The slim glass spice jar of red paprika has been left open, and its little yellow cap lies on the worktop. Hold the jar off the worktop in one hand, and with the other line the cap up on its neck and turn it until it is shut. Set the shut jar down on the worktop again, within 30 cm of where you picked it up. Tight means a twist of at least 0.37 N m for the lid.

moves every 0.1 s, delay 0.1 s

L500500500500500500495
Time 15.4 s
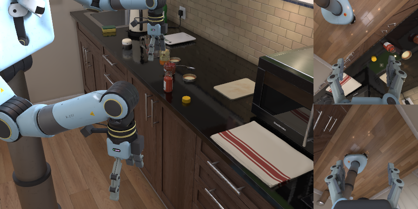C530 R476645417500600500468500405104e405613440 L496633597500600499532501595104e429583639

L502501506500497500500
L506504515500492500487
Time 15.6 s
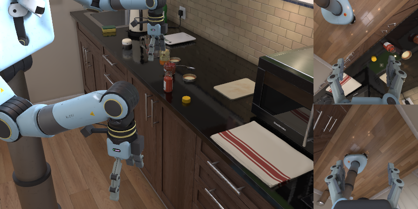C530 R477645417500600501468500405104e405613440 L496634597500600499531501595101e429584639

L511508525500488500500
L515510533500484500489
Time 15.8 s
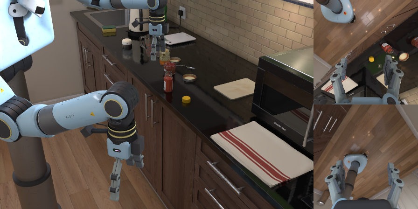C530 R477645417500600501468500405104e405613440 L498635601500600499525501597091e429582640

L517511536500482500500
L517511538501481499490
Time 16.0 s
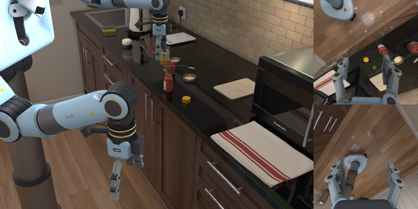C530 R477645417500600501468500405104e405613440 L501637608499600499512501599082e429580641

L517511537501482499500
R499499500 L516511536501482499494
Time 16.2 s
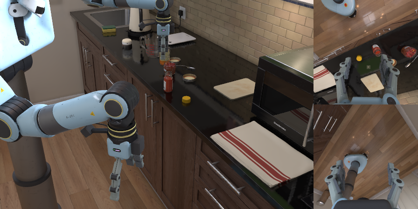C530 R477645417500600501468500405104e405613440 L505640616500600499499501600075e429579641

L514510532501484499500
L512508527501486499500
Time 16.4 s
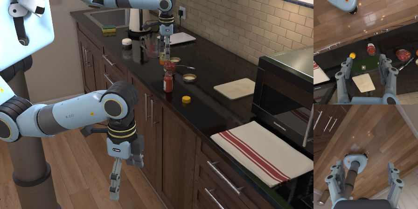C530 R476645417500600501468500405104e405613440 L508642624500600499486501599071e430580640

L508505518501491500500
hold
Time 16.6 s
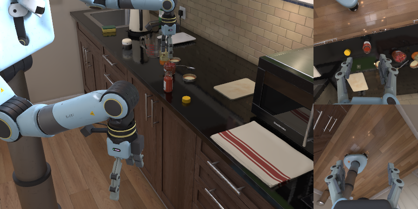C530 R476645417500600501468500405104e405613440 L510644629500600499477500597071e431581639

L501499501501499499500
hold
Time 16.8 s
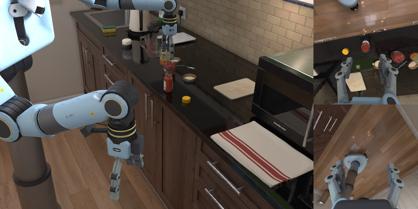C530 R477645417499600501468500405104e405613440 L511644630499600500476500597071e432581638

hold
R500503500 L500503500
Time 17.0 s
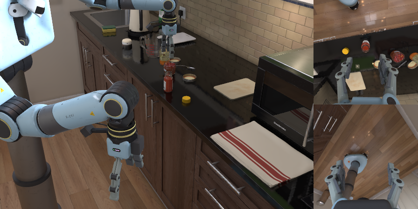C530 R476645417500600501468500405104e405613440 L511644630500600500475500597071e432581639

R500510500e500509500 L500510500e500510499
R499518500e500518500 L500518500e500518500
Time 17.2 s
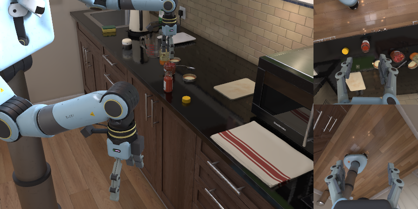C530 R477646417500600501468500405104e405613440 L511645630500600500475500597070e432581638

R499524500e499523500 L500524500e500523500
R500524500e499522500 L500524500e500523499
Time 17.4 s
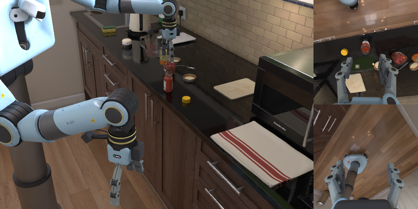C530 R476650417499600501468500405104e405617440 L511650630500600500475500597070e432585638

R500522500e500521500 L499522500e500522499
R500518500e500521500 L499518500e500519501
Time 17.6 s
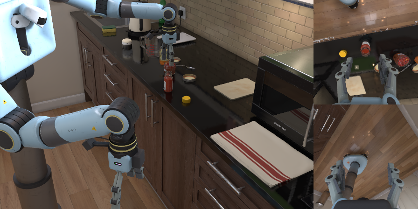C530 R476656417499600501468500405104e405621440 L511655630500600500475500597071e432590638

R500511500e502518499 L500511500e500514503
hold
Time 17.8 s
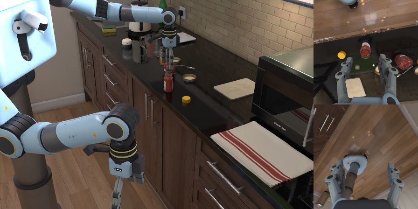C530 R476659417499600501468500405104e405626440 L511659630500600500475500597071e432595638

hold
L499499500
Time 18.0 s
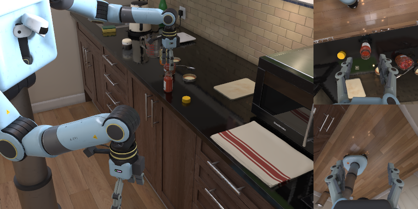C530 R477659417500600501468500405104e405628440 L511659630500600500475500597071e432596639

R499501500
hold
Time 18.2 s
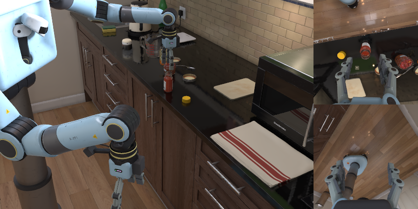C530 R477659417500600501468500405104e405628440 L511659630500600500475500597070e432596639

L500504500
L500512499
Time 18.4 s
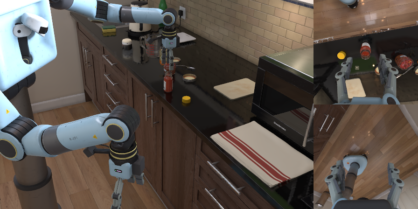C530 R477660417500600501468500405104e405628440 L511659630500600500475500597071e432596639

L500518499500500500493
L500519499
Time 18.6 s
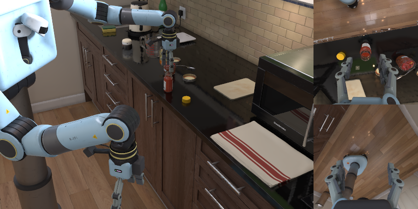C530 R476660417500600501468500405104e405628440 L511664630500600500475500597070e432599637

L500516500500500500486
L499513500
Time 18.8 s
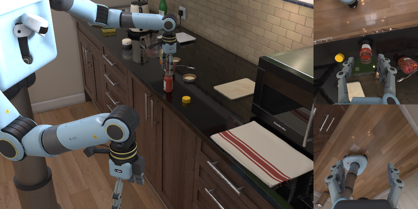C530 R477660417500600501468500405104e405628440 L511667630500600500475500597061e432601636

L499509500
hold
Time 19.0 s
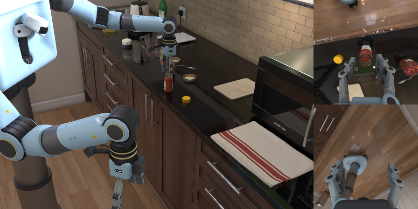C530 R477660417500600501468500405104e405628440 L511669630500600500475500597056e432603635

L500501500
L500500500500500500464
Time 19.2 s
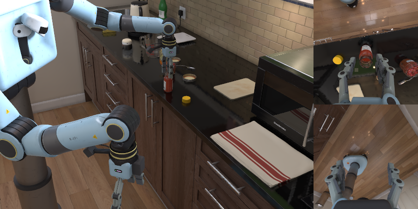C530 R476660417500600501468500405104e405628440 L511670630500600500475500597056e432603634

hold
hold
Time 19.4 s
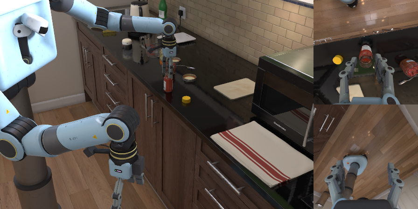C530 R476660417500600501468500405104e405628440 L511670630500600500475500597044e432603634

hold
hold
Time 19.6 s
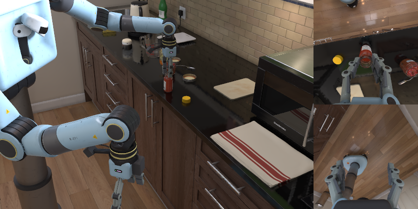C530 R476660417500600501468500405104e405628440 L511670630500600500475500597033e432603634

hold
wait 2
R504502505502496498500 L500488500
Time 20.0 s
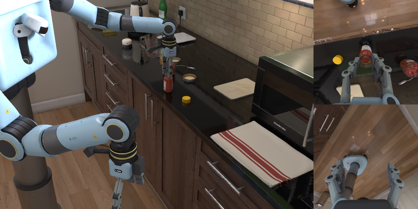C530 R476660417499600501468500405104e405628440 L511670630500600500475500597033e432603634

R508504510505492497500 L502477498500499500500
R512506516507488496500 L510474491500497500500
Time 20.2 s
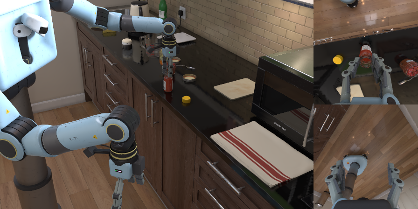C530 R477660417501600502470502405104e405628440 L511669630500600500475500597033e432602635

R515506518507486494500 L520478482500494500500
R516507520508485494500 L529487473500491500500
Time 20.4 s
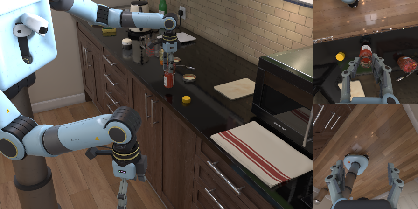C530 R480661421503600507478507403104e406628441 L512663628500600500474500596033e434601635

R517506521509485493500 L532495467500490500500
R516505523509486492500 L530499461500491499500
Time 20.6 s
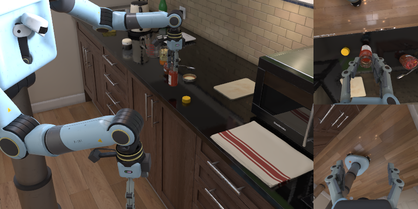C530 R483663425506599513489513401104e407627441 L518660623499600500468500595033e439605628

R515504524509486492500 L527499459500492499500
R515504524509486491500 L524500457500493499500
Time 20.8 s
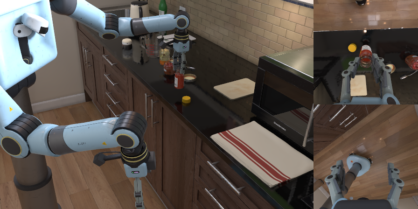C530 R487664430510598520501520402104e408627442 L525660615499600500461500592033e446609619

R515503524509486491497 L524500456500494499500
R515502525510487490500 L523499456500494499500
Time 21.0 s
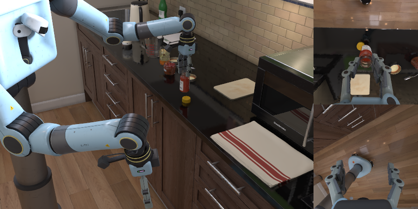C530 R490665435513595527512526404104e408627443 L530660606500600499457500590033e452611610

R515500525510487490497 L522498456500494500500
R515499525509488489500 L518499455500494500500
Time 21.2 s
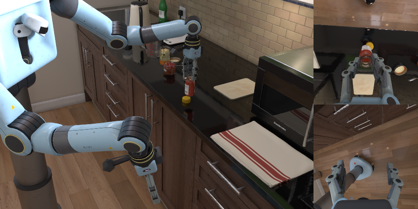C530 R493665440516592535524531408101e409626443 L535660596500600500453500588033e456612601

R515498526509488488500 L516499453500495499500
R514497526510489488500 L513499453500495499500
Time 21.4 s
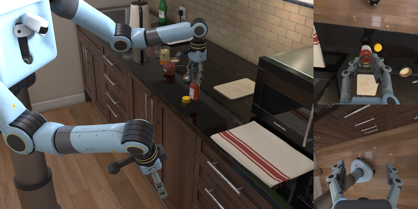C530 R497665446519588543534535413100e410626444 L539660587499600500449500586033e461611592

R514496526510489488500 L512499452500495499500
R515495526509490487500 L511499452500496500500
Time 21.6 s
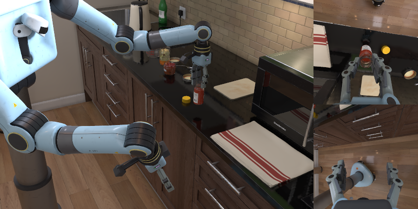C530 R500665452523583551545537419100e411625445 L542660577500600500446500584033e464611584

R515494526509491486500 L511499452500496500500
R514492526510492485497 L511499452499495499500
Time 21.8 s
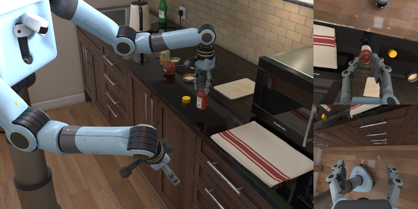C530 R503664457526577558554538425100e412624446 L545660566500600500444500583033e466609576

R514491525510493485500 L511497453499495499500
R515490525510493485500 L507491453500496500500
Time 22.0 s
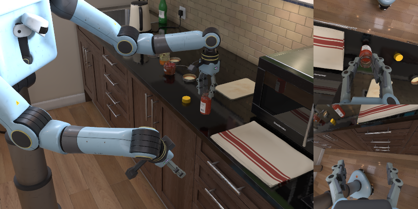C530 R506663463530570565563537431100e412624446 L547660556500600500441500581033e469606569

R515489524509494485500 L503485454500496500500
R515488523509496484500 L499480455500496499500
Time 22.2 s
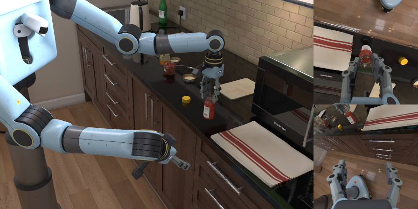C530 R510661468533562571570535437097e413623447 L549659546499600500438500579033e471602562

R515488522509497484500 L496477457499496499500
R516486521510498483500 L494475458499497500500
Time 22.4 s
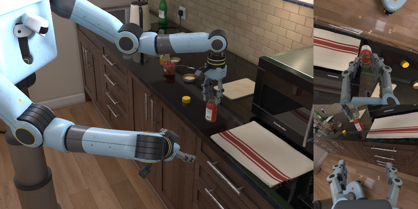C530 R513659473537553576576530442097e414623448 L549655537500600500436500577033e472600556

R517486520510500483497 L495475458499497500500
R518486517509502483500 L495475457500496501500
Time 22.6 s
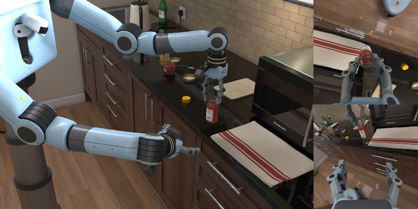C530 R516656478542543580580525445097e416622449 L548650528501600500434501575033e472598551

R518486516508503483500 L495475457500496501500
R518486514508505484500 L495475457500497500500
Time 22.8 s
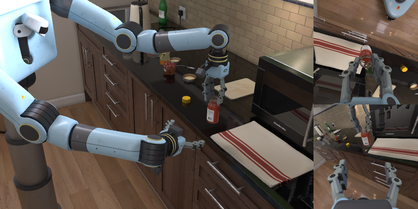C530 R521653481547532582582519446094e417621450 L547645519500600500432500573033e472594545

R519487512507507484500 L494476459499497499500
R519489508506509485500 L491480462499497500500
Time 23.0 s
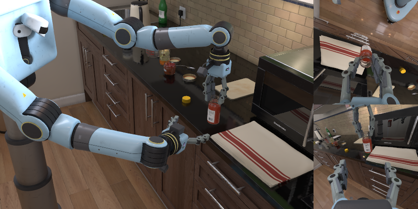C530 R524650485552521582582512445094e418620451 L546640509500600500430500572033e473588540

R518491506506510487500 L487485466
R515495504505510490497 L483491470500499500500
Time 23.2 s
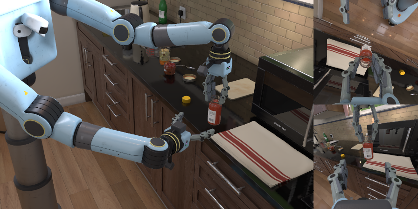C530 R530647487561509579579505439094e420618453 L543635499500600500428500570033e472583533

R512497502503509492497 L479496474
R507498500501506496500 L478499478
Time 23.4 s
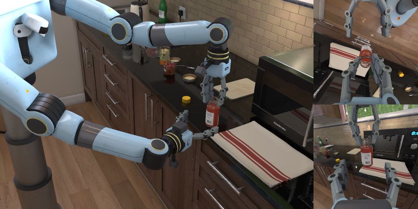C530 R532647487565503576576502435092e420618454 L541633494500600500428500570033e470584531

L481499481
L488499488
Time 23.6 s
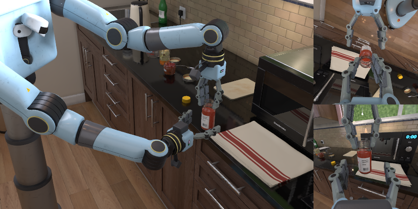C530 R534646487569500573573500431091e421617454 L536633490500600500428501569033e467587528

hold
hold
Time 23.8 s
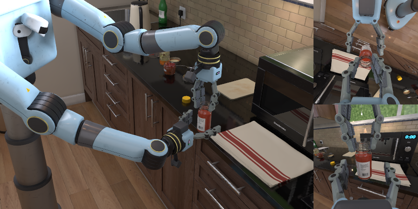C530 R534646487569500572572500431091e421618454 L533633486500600500428500569033e466589527

hold
hold
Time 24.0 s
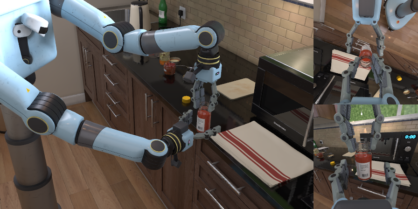C530 R534646487569501572572500431091e420618454 L533633487500600500428500569033e466589527

L499499500
R499499500
R499498501500500499500 L499499500
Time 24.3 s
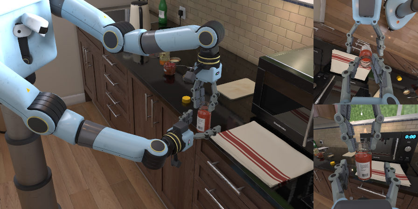C530 R534646487569501572572500431091e420618454 L533633487500600500428500569033e466589527

hold
R499499500
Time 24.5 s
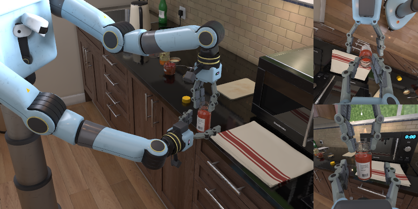C530 R534646487569500572572500431091e420618455 L533633487500600500428500569033e466589527

L499499500
hold
R499499502500500500471 L499499500
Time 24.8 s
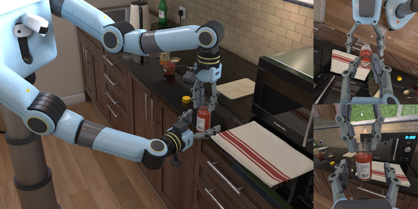C530 R534646487569500572572500431091e420618455 L533633486500600499428500569033e466589527

R498499504
R498499505500500500460
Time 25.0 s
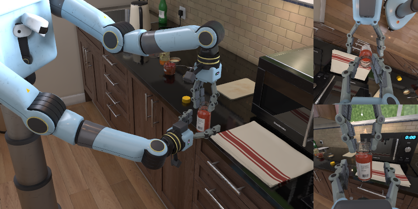C530 R534646488569500572572500431086e420618455 L533633486500600500428500569033e465589526

R499500503500500500460
R499500501500500500460
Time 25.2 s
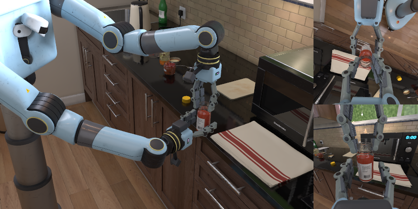C530 R534646489569500572572500431061e420619456 L533633487500600500428500569033e465589526

R500500499500500500461
R499499500
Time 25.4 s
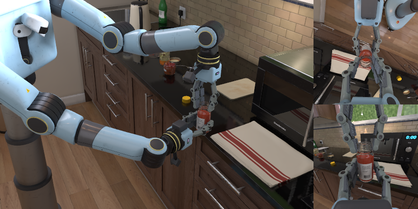C530 R534646489569500572572500431041e420618456 L533633487500600500428500569033e465589526

R499499500
hold
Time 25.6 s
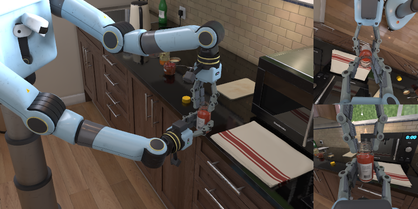C530 R534646489569500572572500431041e420618456 L533633486500600500428500569033e465589526

hold
L500500500500500500531
hold
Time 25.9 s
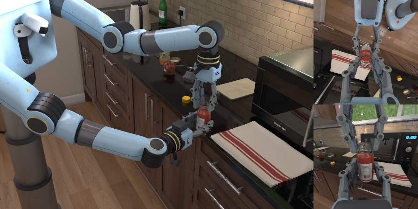C530 R534646489569500572572500431041e420619456 L533633486500600500428500569033e465589526

hold
hold
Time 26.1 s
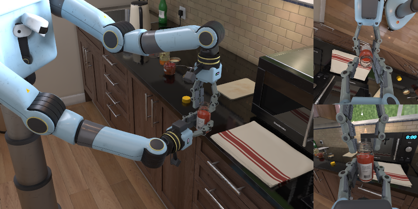C530 R534646489569500572572500431041e420619456 L533633486500600500428500569045e466588526

hold
hold
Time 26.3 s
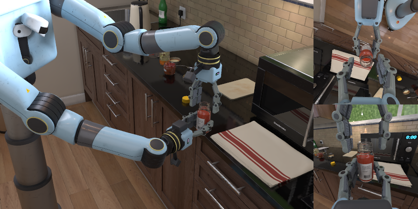C530 R534646489569500572572500431041e420618456 L533633486500600500428500569064e466588527

L501493503
L505482507
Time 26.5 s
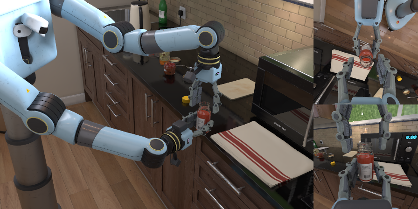C530 R534646489569500572572500431041e420618456 L533633486500600500428500569064e466588526

L515477517
L525481528
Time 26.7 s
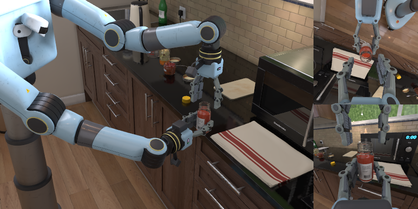C530 R534646489569500572572500431041e420619456 L535628488500600500428500569064e467587527

L529493538500499500500
L525507543500498500500
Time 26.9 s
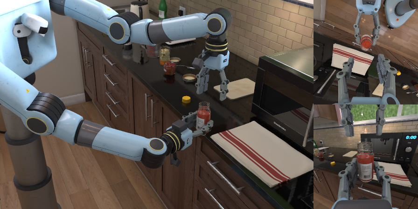C530 R534646489569500572572500431041e420618456 L541625495500600500428500569064e470582530

L517520546500496500500
L510527545500495499500
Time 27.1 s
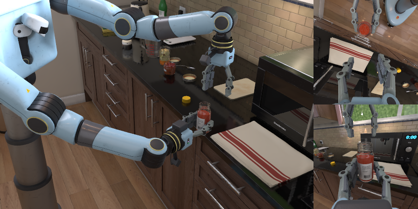C530 R534646489569500572572500431041e420618456 L546628505499600500427500568064e474580535

L506532545500495499500
L505533545500495499500
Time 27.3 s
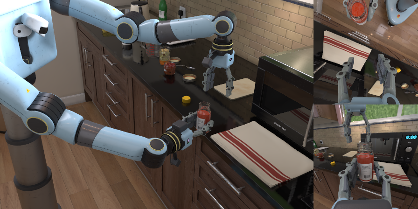C530 R534646489569500572572500431041e420619456 L548634514500600500424500565064e474585541

L505533545500495500500
L505532545501495500500
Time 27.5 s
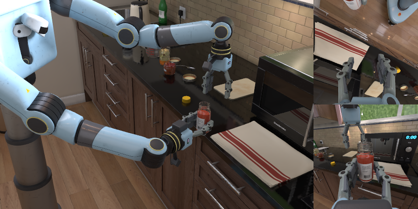C530 R534646489569500572572500431041e420619456 L549642524500600499422501562064e474591547

L502531545501495500500
L497529547500495500500
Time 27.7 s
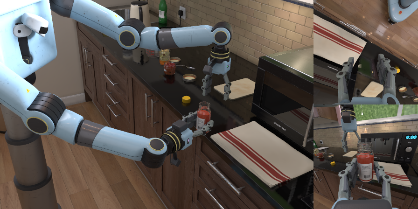C530 R534646489569500572572500431041e420619456 L550649533500600500419500559064e474594552

L493526548500494499500
L491525549500494499500
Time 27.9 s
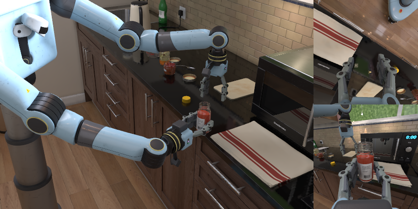C530 R534646489569500572572500431041e420618456 L550655543500600500417500556064e473599558

L489525549501495500500
L490524549501495500500
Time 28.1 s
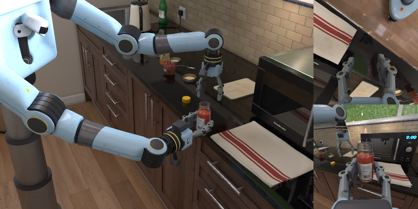C530 R534646489569500572572500431041e420618456 L548660554500600500415501552064e470604565

L489524548500494500500
L487522549500494500500
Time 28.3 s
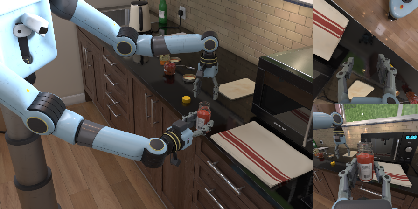C530 R534646489569500572572500431041e420618456 L546665564500600500413500549064e467608572

L483519549500494500500
L480516549500493500500
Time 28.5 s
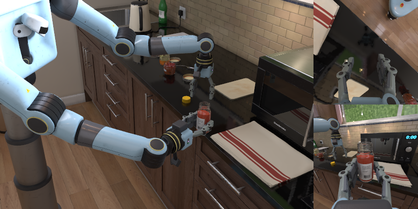C530 R534646489569500572572500431041e420618456 L543670574500600500411500545064e464611579

L478514548500493500500
L478513547500494500500
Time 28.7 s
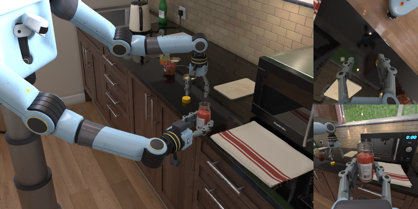C530 R534646489569500572572500431041e420618456 L539674585500600500408500540064e460614587

L481511541500495500500
L484509534500495500500
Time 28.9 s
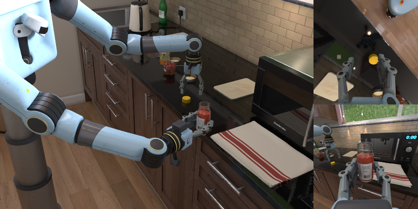C530 R534646489569500572572500431041e420618456 L534677595500600500407500536064e456616595

L489506523
hold
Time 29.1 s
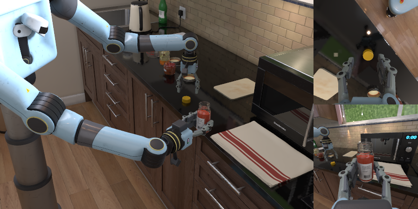C530 R534646489569500572572500431041e420618456 L531678601500600500405500532064e452616601

L499500502
hold
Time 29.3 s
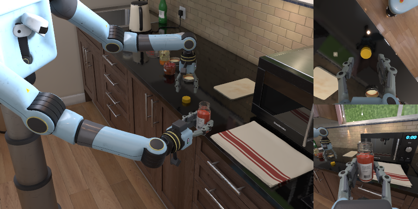C530 R534646489569500572572500431041e420618456 L531679603500600500405500532064e451616603

hold
L499510499501499500497
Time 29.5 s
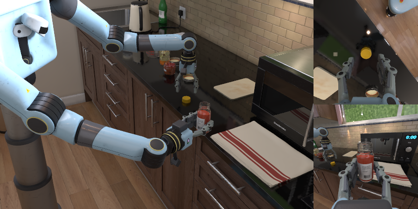C530 R534646489569500572572500431041e420618456 L531679603500600500405500532064e451616603

L499520498501499500494
L498522498
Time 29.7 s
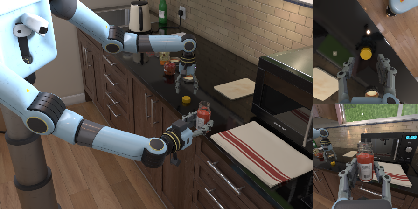C530 R534646489569500572572500431041e420618456 L530682603500600501405500532059e451616602

L499518499500500500500
L499515500
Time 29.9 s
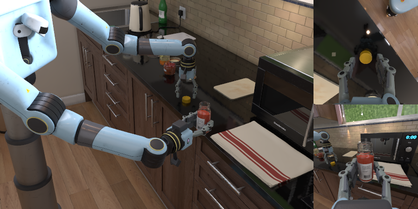C530 R534646489569500572572500431041e420619456 L530686602500600501405500532058e452617601

L500511500
L500506500
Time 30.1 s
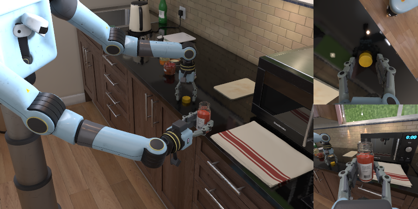C530 R534646489569500572572500431041e420619456 L530690602500600500405499532058e452617599

L499502500500500500497
L499499500500500500497
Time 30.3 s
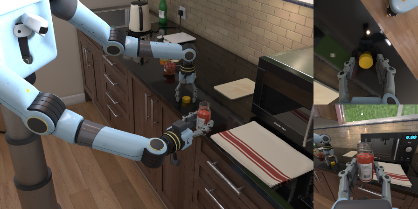C530 R534646489569500572572500431041e420619456 L530691602500600500405500532058e453617599

L499499500500500500462
hold
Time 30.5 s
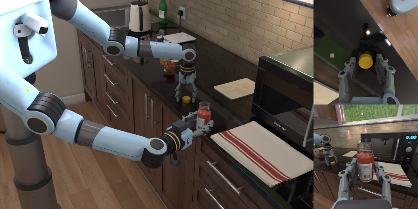C530 R534646489569500572572500431041e420618456 L530690602500600500405499532053e452617599

hold
hold
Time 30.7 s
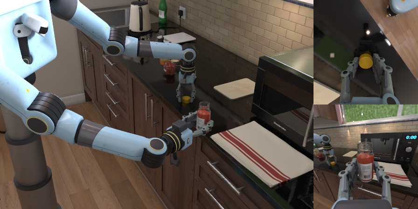C530 R534646489569500572572500431041e420618456 L530691602500600500405499532038e452617599

hold
hold
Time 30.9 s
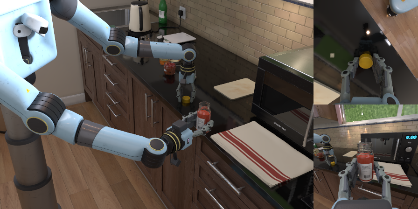C530 R534646489569500572572500431041e420618456 L530691602500600500405499532038e452617599

L500488499
L501476497500499500500
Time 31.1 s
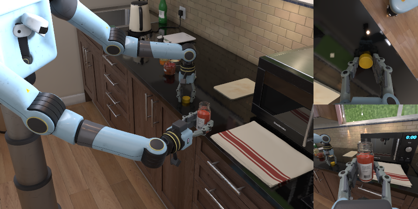C530 R534646489569500572572500431041e420618456 L530690602499600500405499532038e452617599

L505471487500496500500
L511473474500492500500
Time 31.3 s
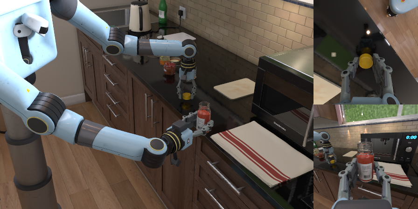C530 R534646489569500572572500431041e420618456 L531684601500600501405500531037e452617600

L517479461500488500500
L520485455500486500500
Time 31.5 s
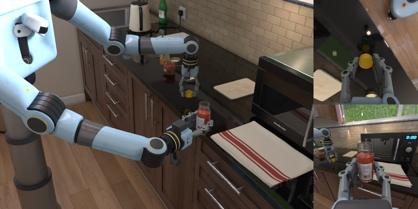C530 R534646489569500572572500431041e420618456 L534679595500600501403500524037e453617598

L520486452500485500500
L518484452500485500500
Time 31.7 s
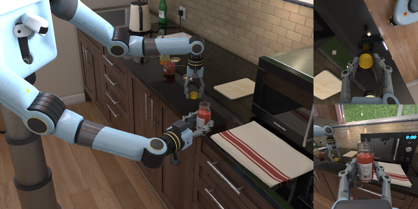C530 R534646489569500572572500431041e420619456 L538676585500600500401500513037e458616591

L516481453500486500500
L514479453500487499500
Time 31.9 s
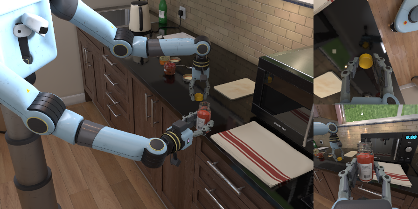C530 R534646489569500572572500431041e420619456 L542673574499600501400499502037e462613583

L513478453500487499500
L512477453499487500500
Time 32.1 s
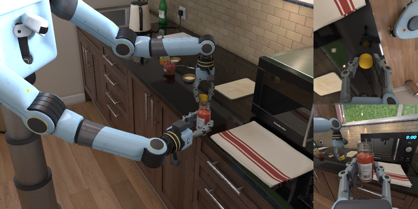C530 R534646489569500572572500431041e420619456 L545668564500600501400500493037e465611576

L509475454499488500500
L506473454500488500500
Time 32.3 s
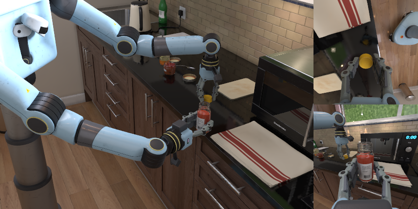C530 R534646489569500572572500431041e420619456 L547664554500600500401500483037e468607569

L504472455500488500500
L503471455500489500500
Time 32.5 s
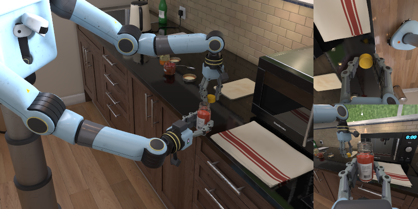C530 R534646489569500572572500431041e420619456 L549658545500600500403500475037e470603562

L502471455500489500500
L501470455500489500500
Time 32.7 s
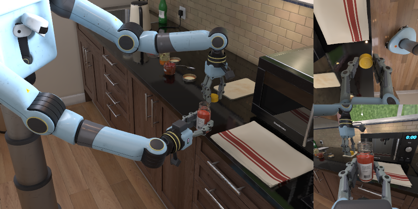C530 R534646489569500572572500431041e420618456 L549652535500600501406500467037e472599556

L498468456499489500500
L495467458499489499500
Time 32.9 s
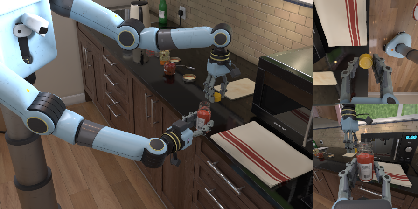C530 R534646489569500572572500431041e420618456 L549645525499600501409500459037e474594550

L493467459500489499500
L491468458500489500500
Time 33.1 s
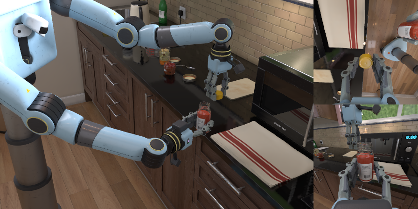C530 R534646489569500572572500431041e420618456 L548639517500600500412500452037e474590545

L490468458500490501500
L487471458500491500500
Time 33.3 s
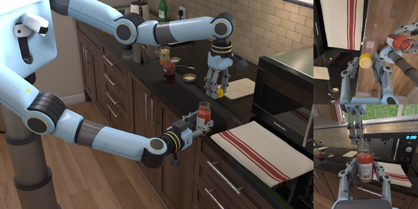C530 R534646489569500572572500431041e420618456 L546632508500600500416500445037e474585540

L481480460500493500500
L474490463499496500500
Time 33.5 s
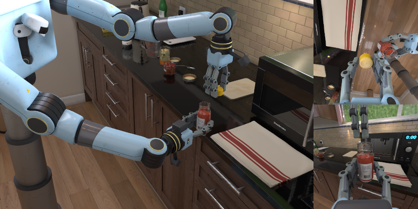C530 R534646489569500572572500431041e420618456 L543626499500600501420501440037e473580534

L474497469
L478500477
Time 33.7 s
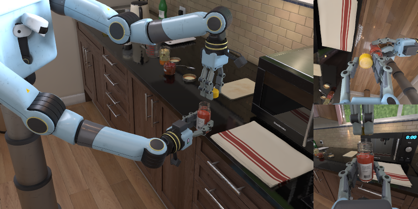C530 R534646489569500572572500431041e420618456 L538624491500600500421500438037e470582530

L487500487
L495500496
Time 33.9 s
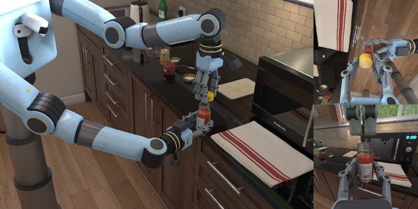C530 R534646489569500572572500431041e420618456 L534625487500600500421500438037e467585527

hold
hold
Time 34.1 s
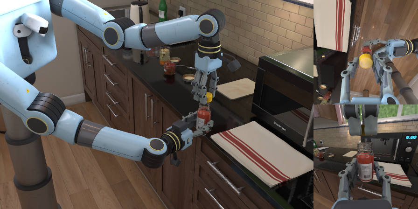C530 R534646489569500572572500431041e420618456 L533625486500600500421500438037e467585526

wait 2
L499500500
L497502500
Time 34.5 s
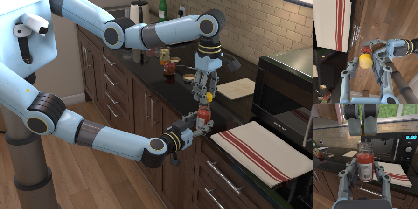C530 R534646489569500572572500431041e420618456 L533625486500600500421500438037e467585526

L497504500
L498505500501500500500
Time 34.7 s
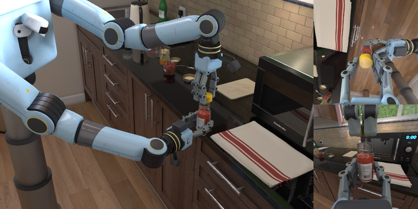C530 R534646489569500572572500431041e420618456 L533625486500600500421500438037e466586526

L499505500
L499505500
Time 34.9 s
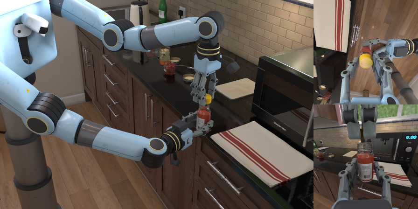C530 R534646489569500572572500431041e420618456 L533626486500600500421500438037e466586526

L499505500
L500505500
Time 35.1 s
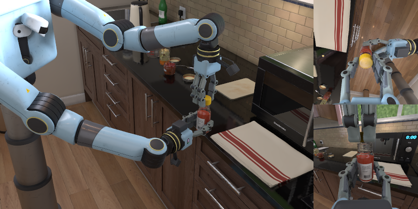C530 R534646489569500572572500431041e420618456 L533628486500600501421500438037e466587526

L500506500
L499505501
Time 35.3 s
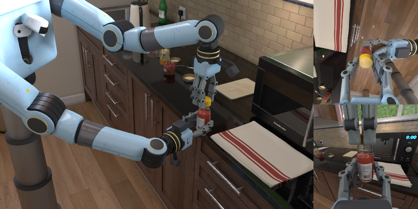C530 R534646489569500572572500431041e420618456 L533629486500600501421500438037e466587526

L499505501
L499505500
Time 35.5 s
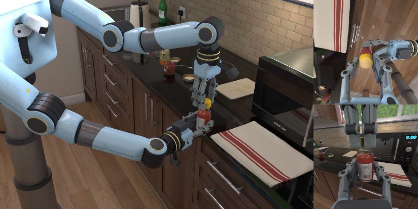C530 R534646489569500572572500431041e420618456 L533630486500600501421500438037e465588526

L499505500
L500506500
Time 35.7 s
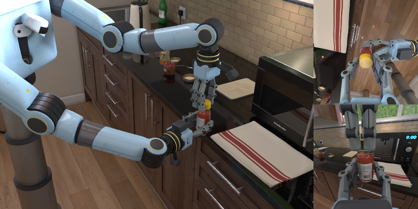C530 R534646489569500572572500431041e420619456 L533631486500600500421500438038e465588526

L500506500
R499498500 L499498501
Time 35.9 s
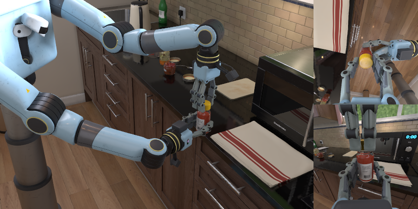C530 R533647489569500572572500431041e420619455 L533632486499600500421500438038e465588526

L499497501
R499499500
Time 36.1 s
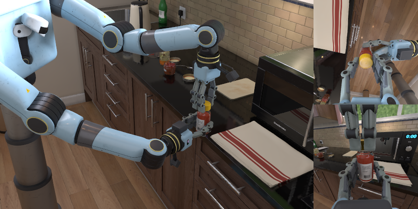C530 R534647489569500572572500431041e420618455 L533632486500600500421500438038e465588526

hold
hold
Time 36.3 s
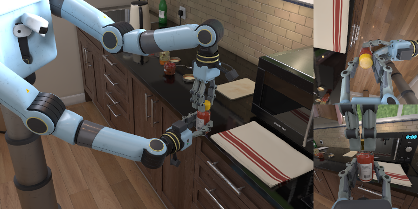C530 R533647489569500572572500431041e420619455 L532632486500600500421500438037e465589526

hold
L500499500500506500500
L500500500500520500500
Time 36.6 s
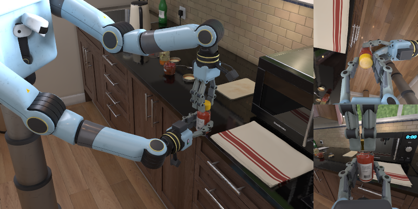C530 R533647489569500572572500431041e420618455 L533632486500600500421500439037e465588526

L500501500500534500500
L500502500500545500500
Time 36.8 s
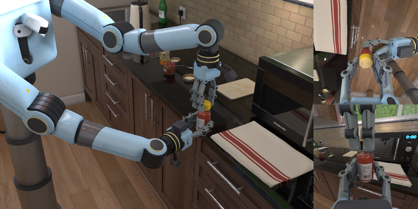C530 R534647489569500572572500431041e420618455 L533632486500600500414500449038e465588526

L500502500500551500500
L500501500500553500500
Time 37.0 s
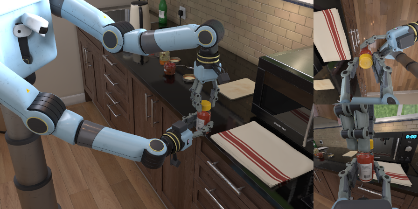C530 R534647489569501572572500431041e420618455 L533632486500600500402500478038e465588526

L500500500500553500500
L500500500500553500500
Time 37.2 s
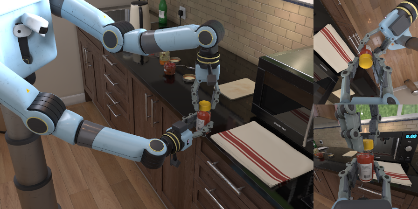C530 R534647489569501572572500431041e420618455 L533632486500600500401500517038e465588526

L500501500500553500500
L500501499500554500500
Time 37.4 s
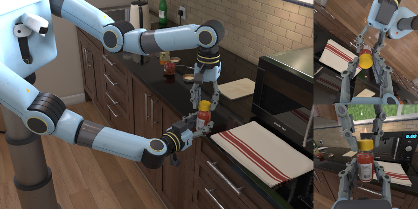C530 R534647489569501572572501431041e420618455 L533632486500600500415500553038e465588526

L499501499500554500500
L499501499500553500500
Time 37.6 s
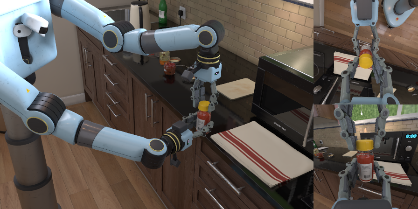C530 R534647488569501572572501431041e420618455 L533632486500600500442500581038e466588526

L499501499501553500500
L499501500501553500500
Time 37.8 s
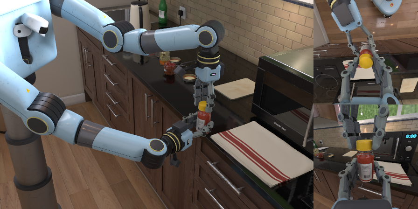C530 R534647488569501572572501431041e420618455 L533632486500600500477500597037e465588526

L499501500500553500500
L499501500500553500500
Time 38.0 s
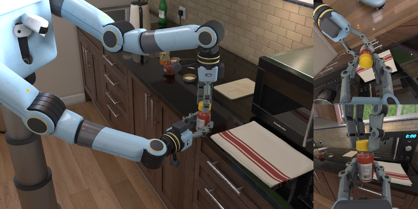C530 R534647488570500572572501430041e420618455 L533632486500600500516500599037e465588526

L498501500501554500500
L498501500501554500500
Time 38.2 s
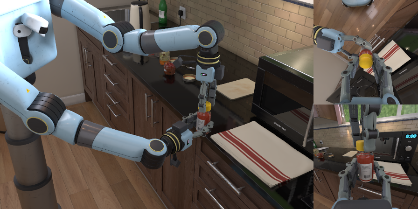C530 R534647488569500572572501431041e420618455 L533632486500600500552500585037e465588526

L498501500501553500500
L499500500501553500500
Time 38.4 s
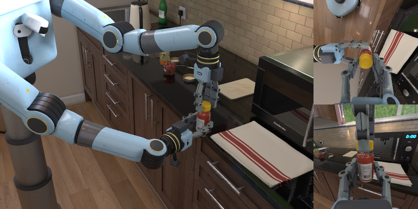C530 R533647488569500572572501431041e420618455 L533632486500600500581500559037e465588526

L499501500500553500500
L499501500500547500500
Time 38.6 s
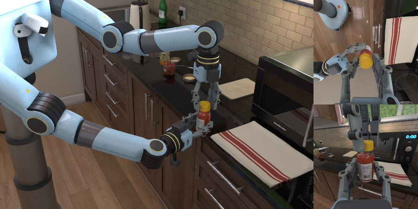C530 R533647488569500572572500431041e420618455 L532632486500600500597500524038e465588526

L498501500500534500500
L498500500500524500500
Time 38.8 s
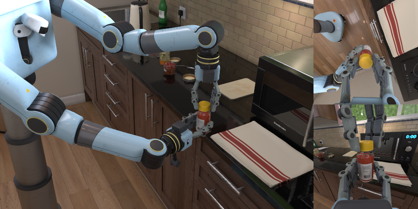C530 R533647488569500572572500431041e420618455 L532633486500600500599500489037e465588526

L499501500500520500500
L499501500500519500500
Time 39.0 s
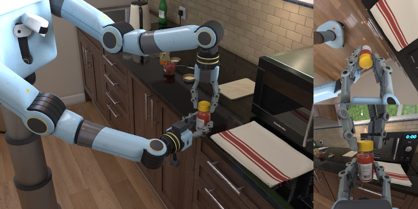C530 R533647489569500572572500431041e420619455 L532633486500600500596500471037e465589526

L499501500500519500500
L499501500500519500500
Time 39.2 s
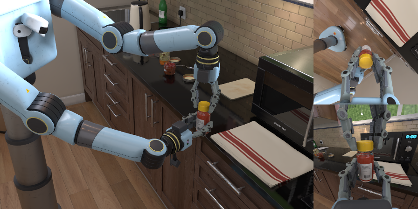C530 R533647489569500572572500431041e420619455 L532633486500600500590500457037e465589526

L499501500500519500500
L498501500500519500500
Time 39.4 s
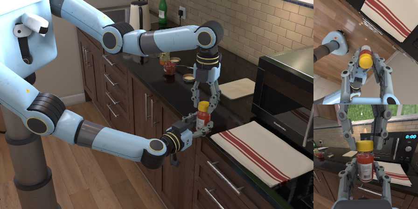C530 R534647488570500572572500430041e419619456 L532633486500600500584500446037e465589526

L498501501500520500500
L499501500500518500500
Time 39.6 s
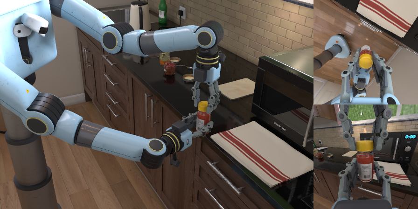C530 R534647489570500571571500430042e419619456 L532633486500600500576500435038e465589526

L499501501500513500500
L500501501501509500500
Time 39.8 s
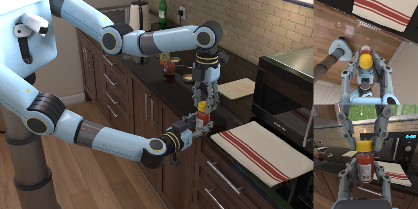C530 R534647489570500571571500430041e419619456 L532633486500600500567500426037e465589526

L500501501501507500500
L500501501501506500500
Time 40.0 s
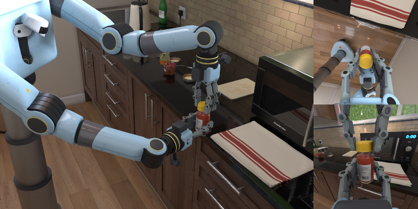C530 R534647489570501572572500430041e419619456 L532633486500600500561500421037e465589526

L499501502501507500500
L499501502501510500500
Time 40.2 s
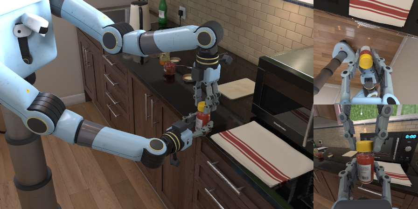C530 R534647489570501571571500430041e419619456 L532633486500600500559500419038e465589526

L499501501500514500500
L499501501500516500500
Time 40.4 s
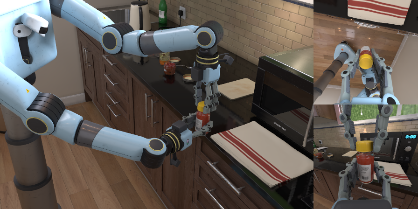C530 R534647489570500571571500430041e419619456 L532633486500600500554500416038e465589526

L499501502501513500500
R499499500500500500500 L499499500500499500500
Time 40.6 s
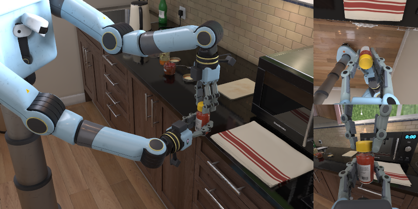C530 R534647489570501571571500430040e419619456 L532633486500600499544499410038e465589526

hold
hold
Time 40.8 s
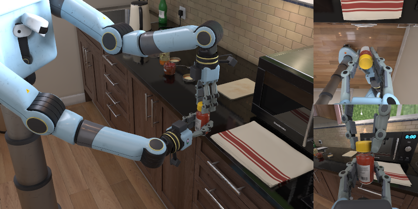C530 R534647489570500572572500430040e419619456 L532633486500600499542499409038e465590526

hold
R500500500
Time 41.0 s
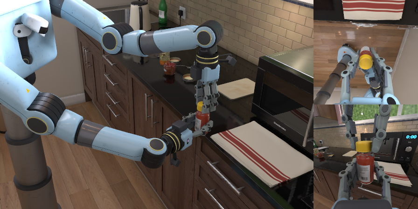C530 R534647489569501572572500431040e419619456 L532632486500600499544499410038e465589526

L500500501
L500500501500503500500
L500500501500510500500
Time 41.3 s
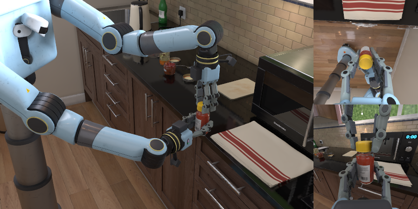C530 R534647489569501572572500431040e420618456 L532633486500600499544499410037e465589526

L499499501501510500500
hold
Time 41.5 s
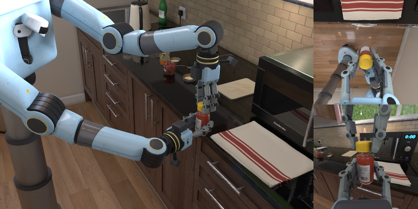C530 R534647489571501571571500429040e419619456 L532633486500600499539499408037e465589526

hold
hold
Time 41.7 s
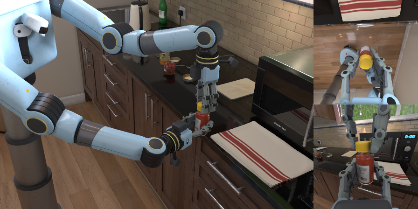C530 R534647489571501571571500429040e419619457 L532633486500600499535499406037e465589526

L500499501500505500500
L500499501500508500500
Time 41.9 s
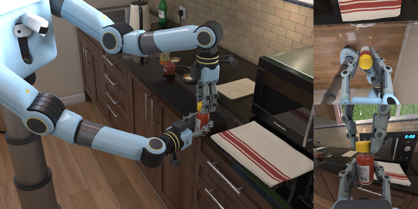C530 R534647489571501571571500429040e419619457 L532633486500600499535499406037e465589526

L499499501501507500500
hold
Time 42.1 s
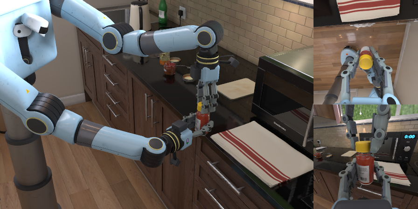C530 R534647489571501570570500429040e419619457 L532633486500600499530499405038e465589526

hold
hold
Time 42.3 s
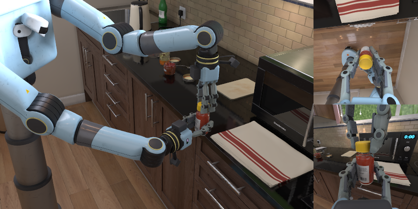C530 R534647489571501570570500429040e419620457 L532633486500600499529499404038e465589526

R498499499500498500540
hold
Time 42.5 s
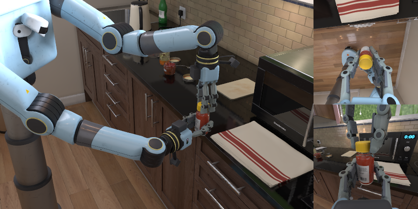C530 R534647489571501570570500429040e419620457 L532633486500600499529499404038e465589526

hold
hold
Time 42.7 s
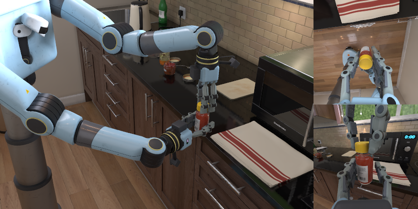C530 R534647489570501571571500430057e419619456 L532633486500600500528500404038e465589526

hold
hold
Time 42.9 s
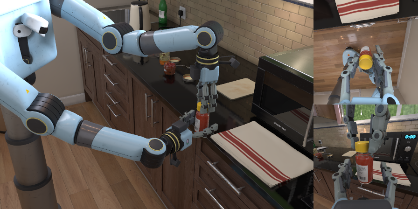C530 R534647489570501571571500430080e419619456 L532633486500600500528500404038e465589526

hold
hold
L509499509499500499500
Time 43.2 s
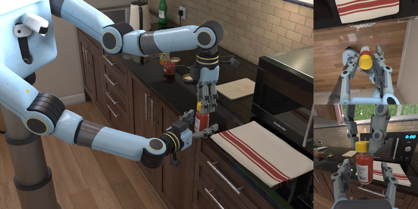C530 R534647489570501571571500430080e419619456 L532633486500600500528500404038e465589526

L518499520499500498500
R500500501 L526502532500500497500
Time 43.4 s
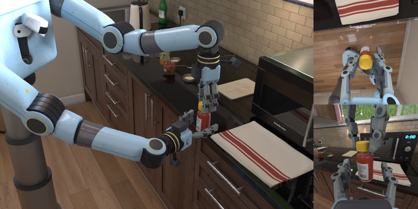C530 R533647488570501571571500430080e419619456 L535633488501600499528499404038e465589527

L527505539
L521512544500500498500
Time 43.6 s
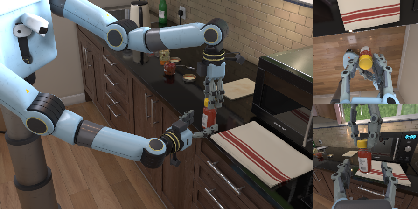C530 R534647489570501571571500430080e419619456 L540634495503600500528499404038e468588530

L513518547
L507523549
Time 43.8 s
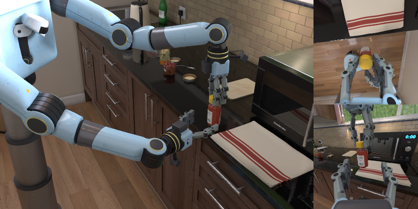C530 R534647489570501571571500430080e419619456 L545637505504600499528498404038e471589536

L506524549
L506525548
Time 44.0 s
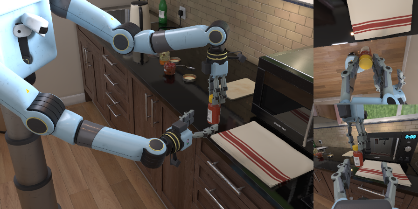C530 R534647489570501571571500430080e419619456 L546642515504600499528498404038e470595542

L506524548
L504520549
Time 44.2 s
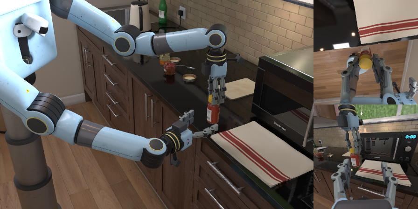C530 R534647489570501571571500430080e419619456 L548647525504600499528498404038e470599548

L500517550
L496513552
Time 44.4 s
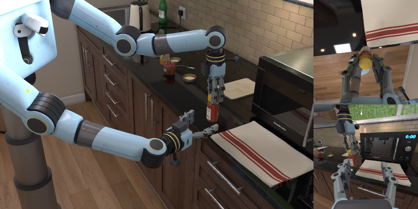C530 R534647489570501571571500430080e419619456 L549652536504600499528498404038e470602555

L493510553
L491508553501501500500
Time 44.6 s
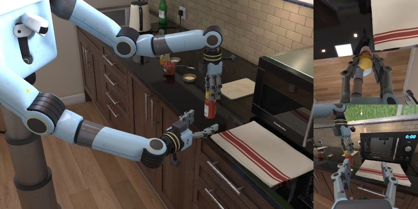C530 R534647489570501571571500430080e419619456 L548655547504600499528498404038e469606562

L490508553
L489507552
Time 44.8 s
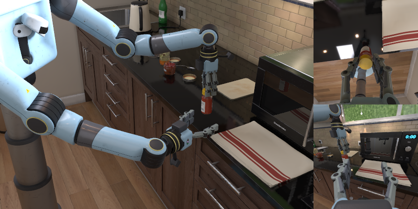C530 R534647489570501571571500430080e419619456 L546656558504600500527498404038e467609570

L488506552
L484503552
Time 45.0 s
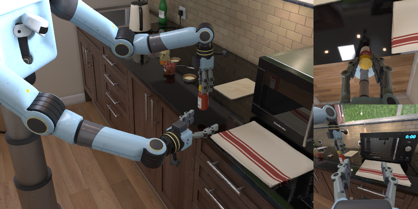C530 R534647489570501571571500430080e419619456 L544658569504600500527498404038e464612578

L481501551
L479499550
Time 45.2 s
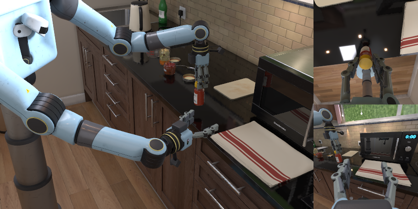C530 R534647489570501571571500430080e419619456 L541659580504600500528498404038e461613587

L478499549
L476500548
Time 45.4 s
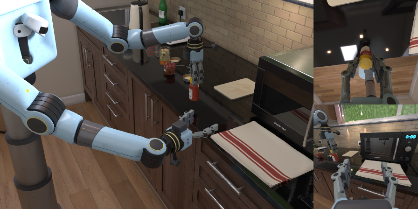C530 R534647489570501571571500430080e419619456 L536659591505600500528498404038e457614597

L474502546
L473504541
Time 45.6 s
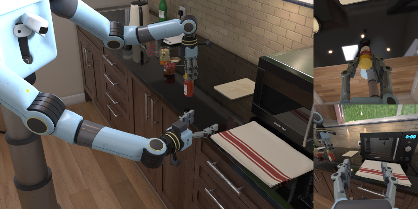C530 R534647489570501571571500430080e419619456 L531659601505600500528498404038e452613607

L475506535
L482512526
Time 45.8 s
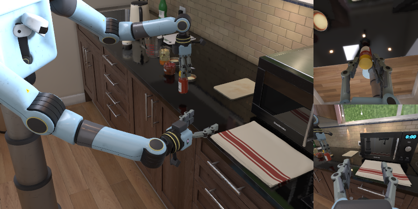C530 R534647489570501571571500430080e419619456 L526660610505600500528498404038e446612616

L489517517
L495518507
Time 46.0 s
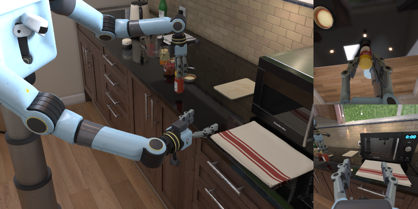C530 R533647489570501571571500430080e419619456 L522664615504600499528498404038e441610622

L498515502
L499510500
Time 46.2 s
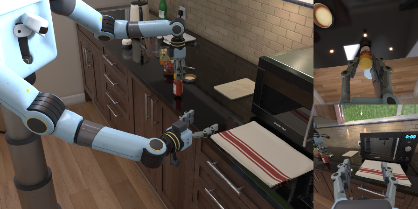C530 R534647489570501571571500430080e419619456 L522668616504600499528498404038e440610623

L499507500
hold
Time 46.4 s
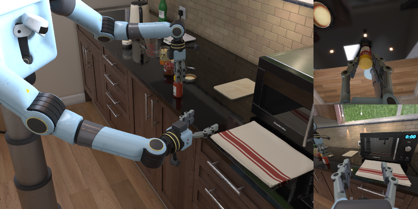C530 R534647489570501571571500430080e419619456 L522669616504600500528498404038e440611622

hold
L500505500500501501500
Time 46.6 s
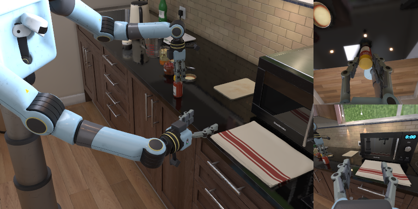C530 R533647489570501571571500430080e419619456 L522669616505600500528498404038e440611622

hold
hold
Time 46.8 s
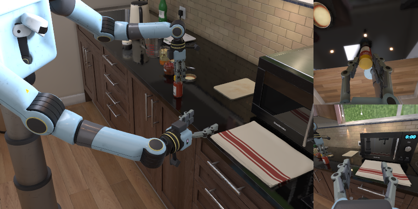C530 R533647489570501571571500430080e419619456 L522669616504600500527499404038e440611622

L500500500
hold
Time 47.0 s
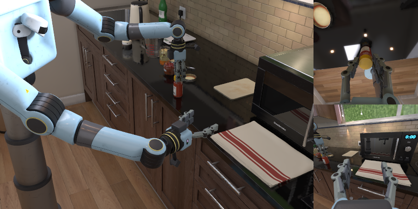C530 R533647489570501571571500430080e419619456 L522669616504600500527499404038e440612621

hold
hold
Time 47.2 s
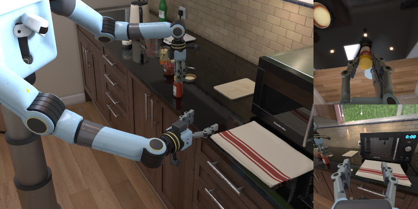C530 R534647489570501571571500430080e419619456 L522669616503600499527499404038e441611621

L499499500
hold
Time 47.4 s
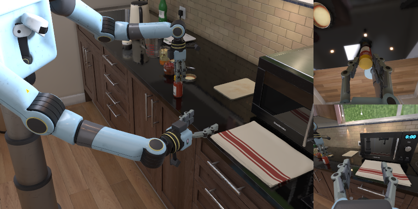C530 R534647489570501571571500430080e419619456 L522669616504600500527499404038e441611621

L500499500
hold
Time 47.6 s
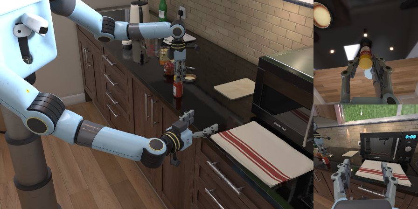C530 R534647489570501571571500430080e419619456 L522669616504600500527499404038e440611622

L500499499500500500532
hold
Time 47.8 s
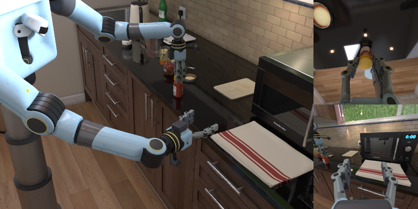C530 R534647489570501571571500430080e419619456 L522669616503600500527499404038e440611621

hold
hold
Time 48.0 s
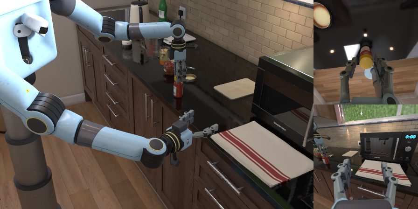C530 R534647489570501571571500430080e419619456 L522669616504600500527499404053e441611621

hold
hold
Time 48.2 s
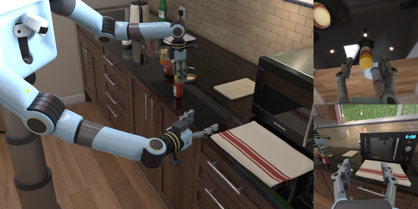C530 R534647489570501571571500430080e419619456 L522669616504600500527499404070e441611621

L499500500500500500504
L499494500
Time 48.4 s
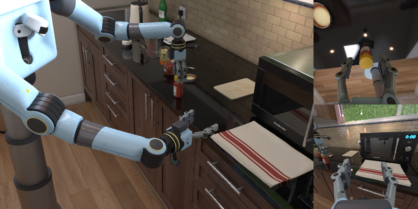C530 R534647489570501571571500430080e419619456 L522669616504600500527499404070e441611621

L498485500500500500510
L491474498
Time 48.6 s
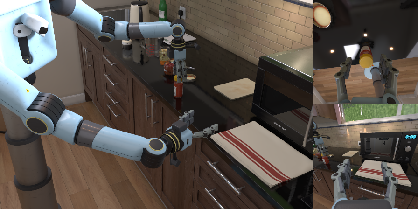C530 R534647489570501571571500430080e419619456 L522667616504600500527499404076e440611622

L482467494500500500507
L473465490
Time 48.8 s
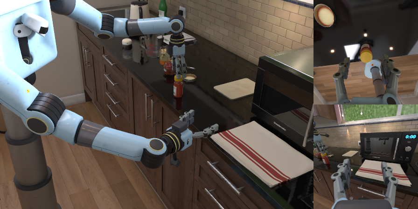C530 R534647489570501571571500430080e419619456 L520661615504600500528499404083e439609625

L469467488500500500504
L470472489
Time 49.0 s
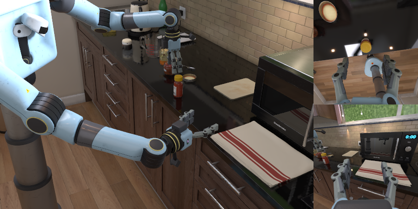C530 R534647489570501572572500430080e419619456 L514654613505600500528499404088e436604631

L475477490
L483485493
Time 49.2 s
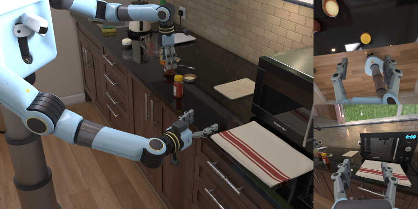C530 R533647489570500572572500430080e419619456 L508648611505600501528499404090e432596639

L492493497
hold
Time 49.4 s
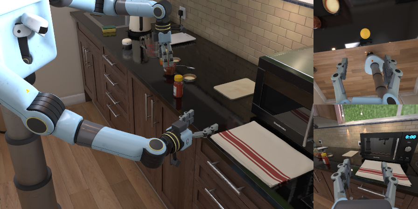C530 R534647489570501571571500430080e419619456 L505645610505600500528499404090e430589643

L499500500499500501500
hold
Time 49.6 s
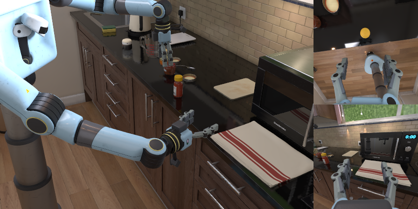C530 R534647489570501571571500430080e419619456 L505645610505600500528499404090e430588643

hold
hold
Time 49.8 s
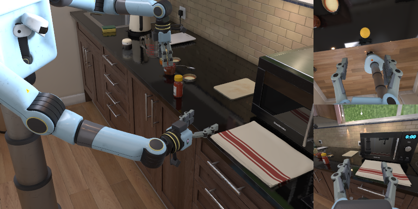C530 R534647489570501571571500430080e419619456 L505645610504600499528498404090e430588643

hold
hold
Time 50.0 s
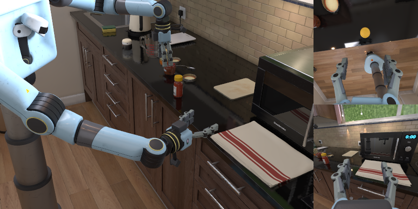C530 R534647489570501571571500430080e419619456 L505645610504600499528498404090e430588643

hold
hold
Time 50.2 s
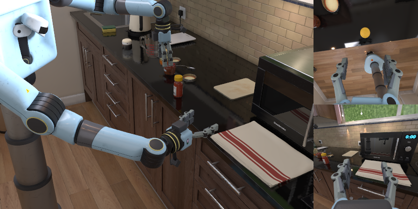C530 R534647489570501571571500430080e419619456 L505645610504600499528498404090e430588643

hold
hold
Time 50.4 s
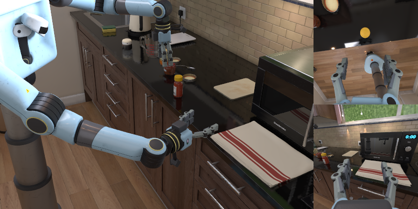C530 R534647489570501571571500430080e419619456 L505645610504600499528498404090e430588643

done
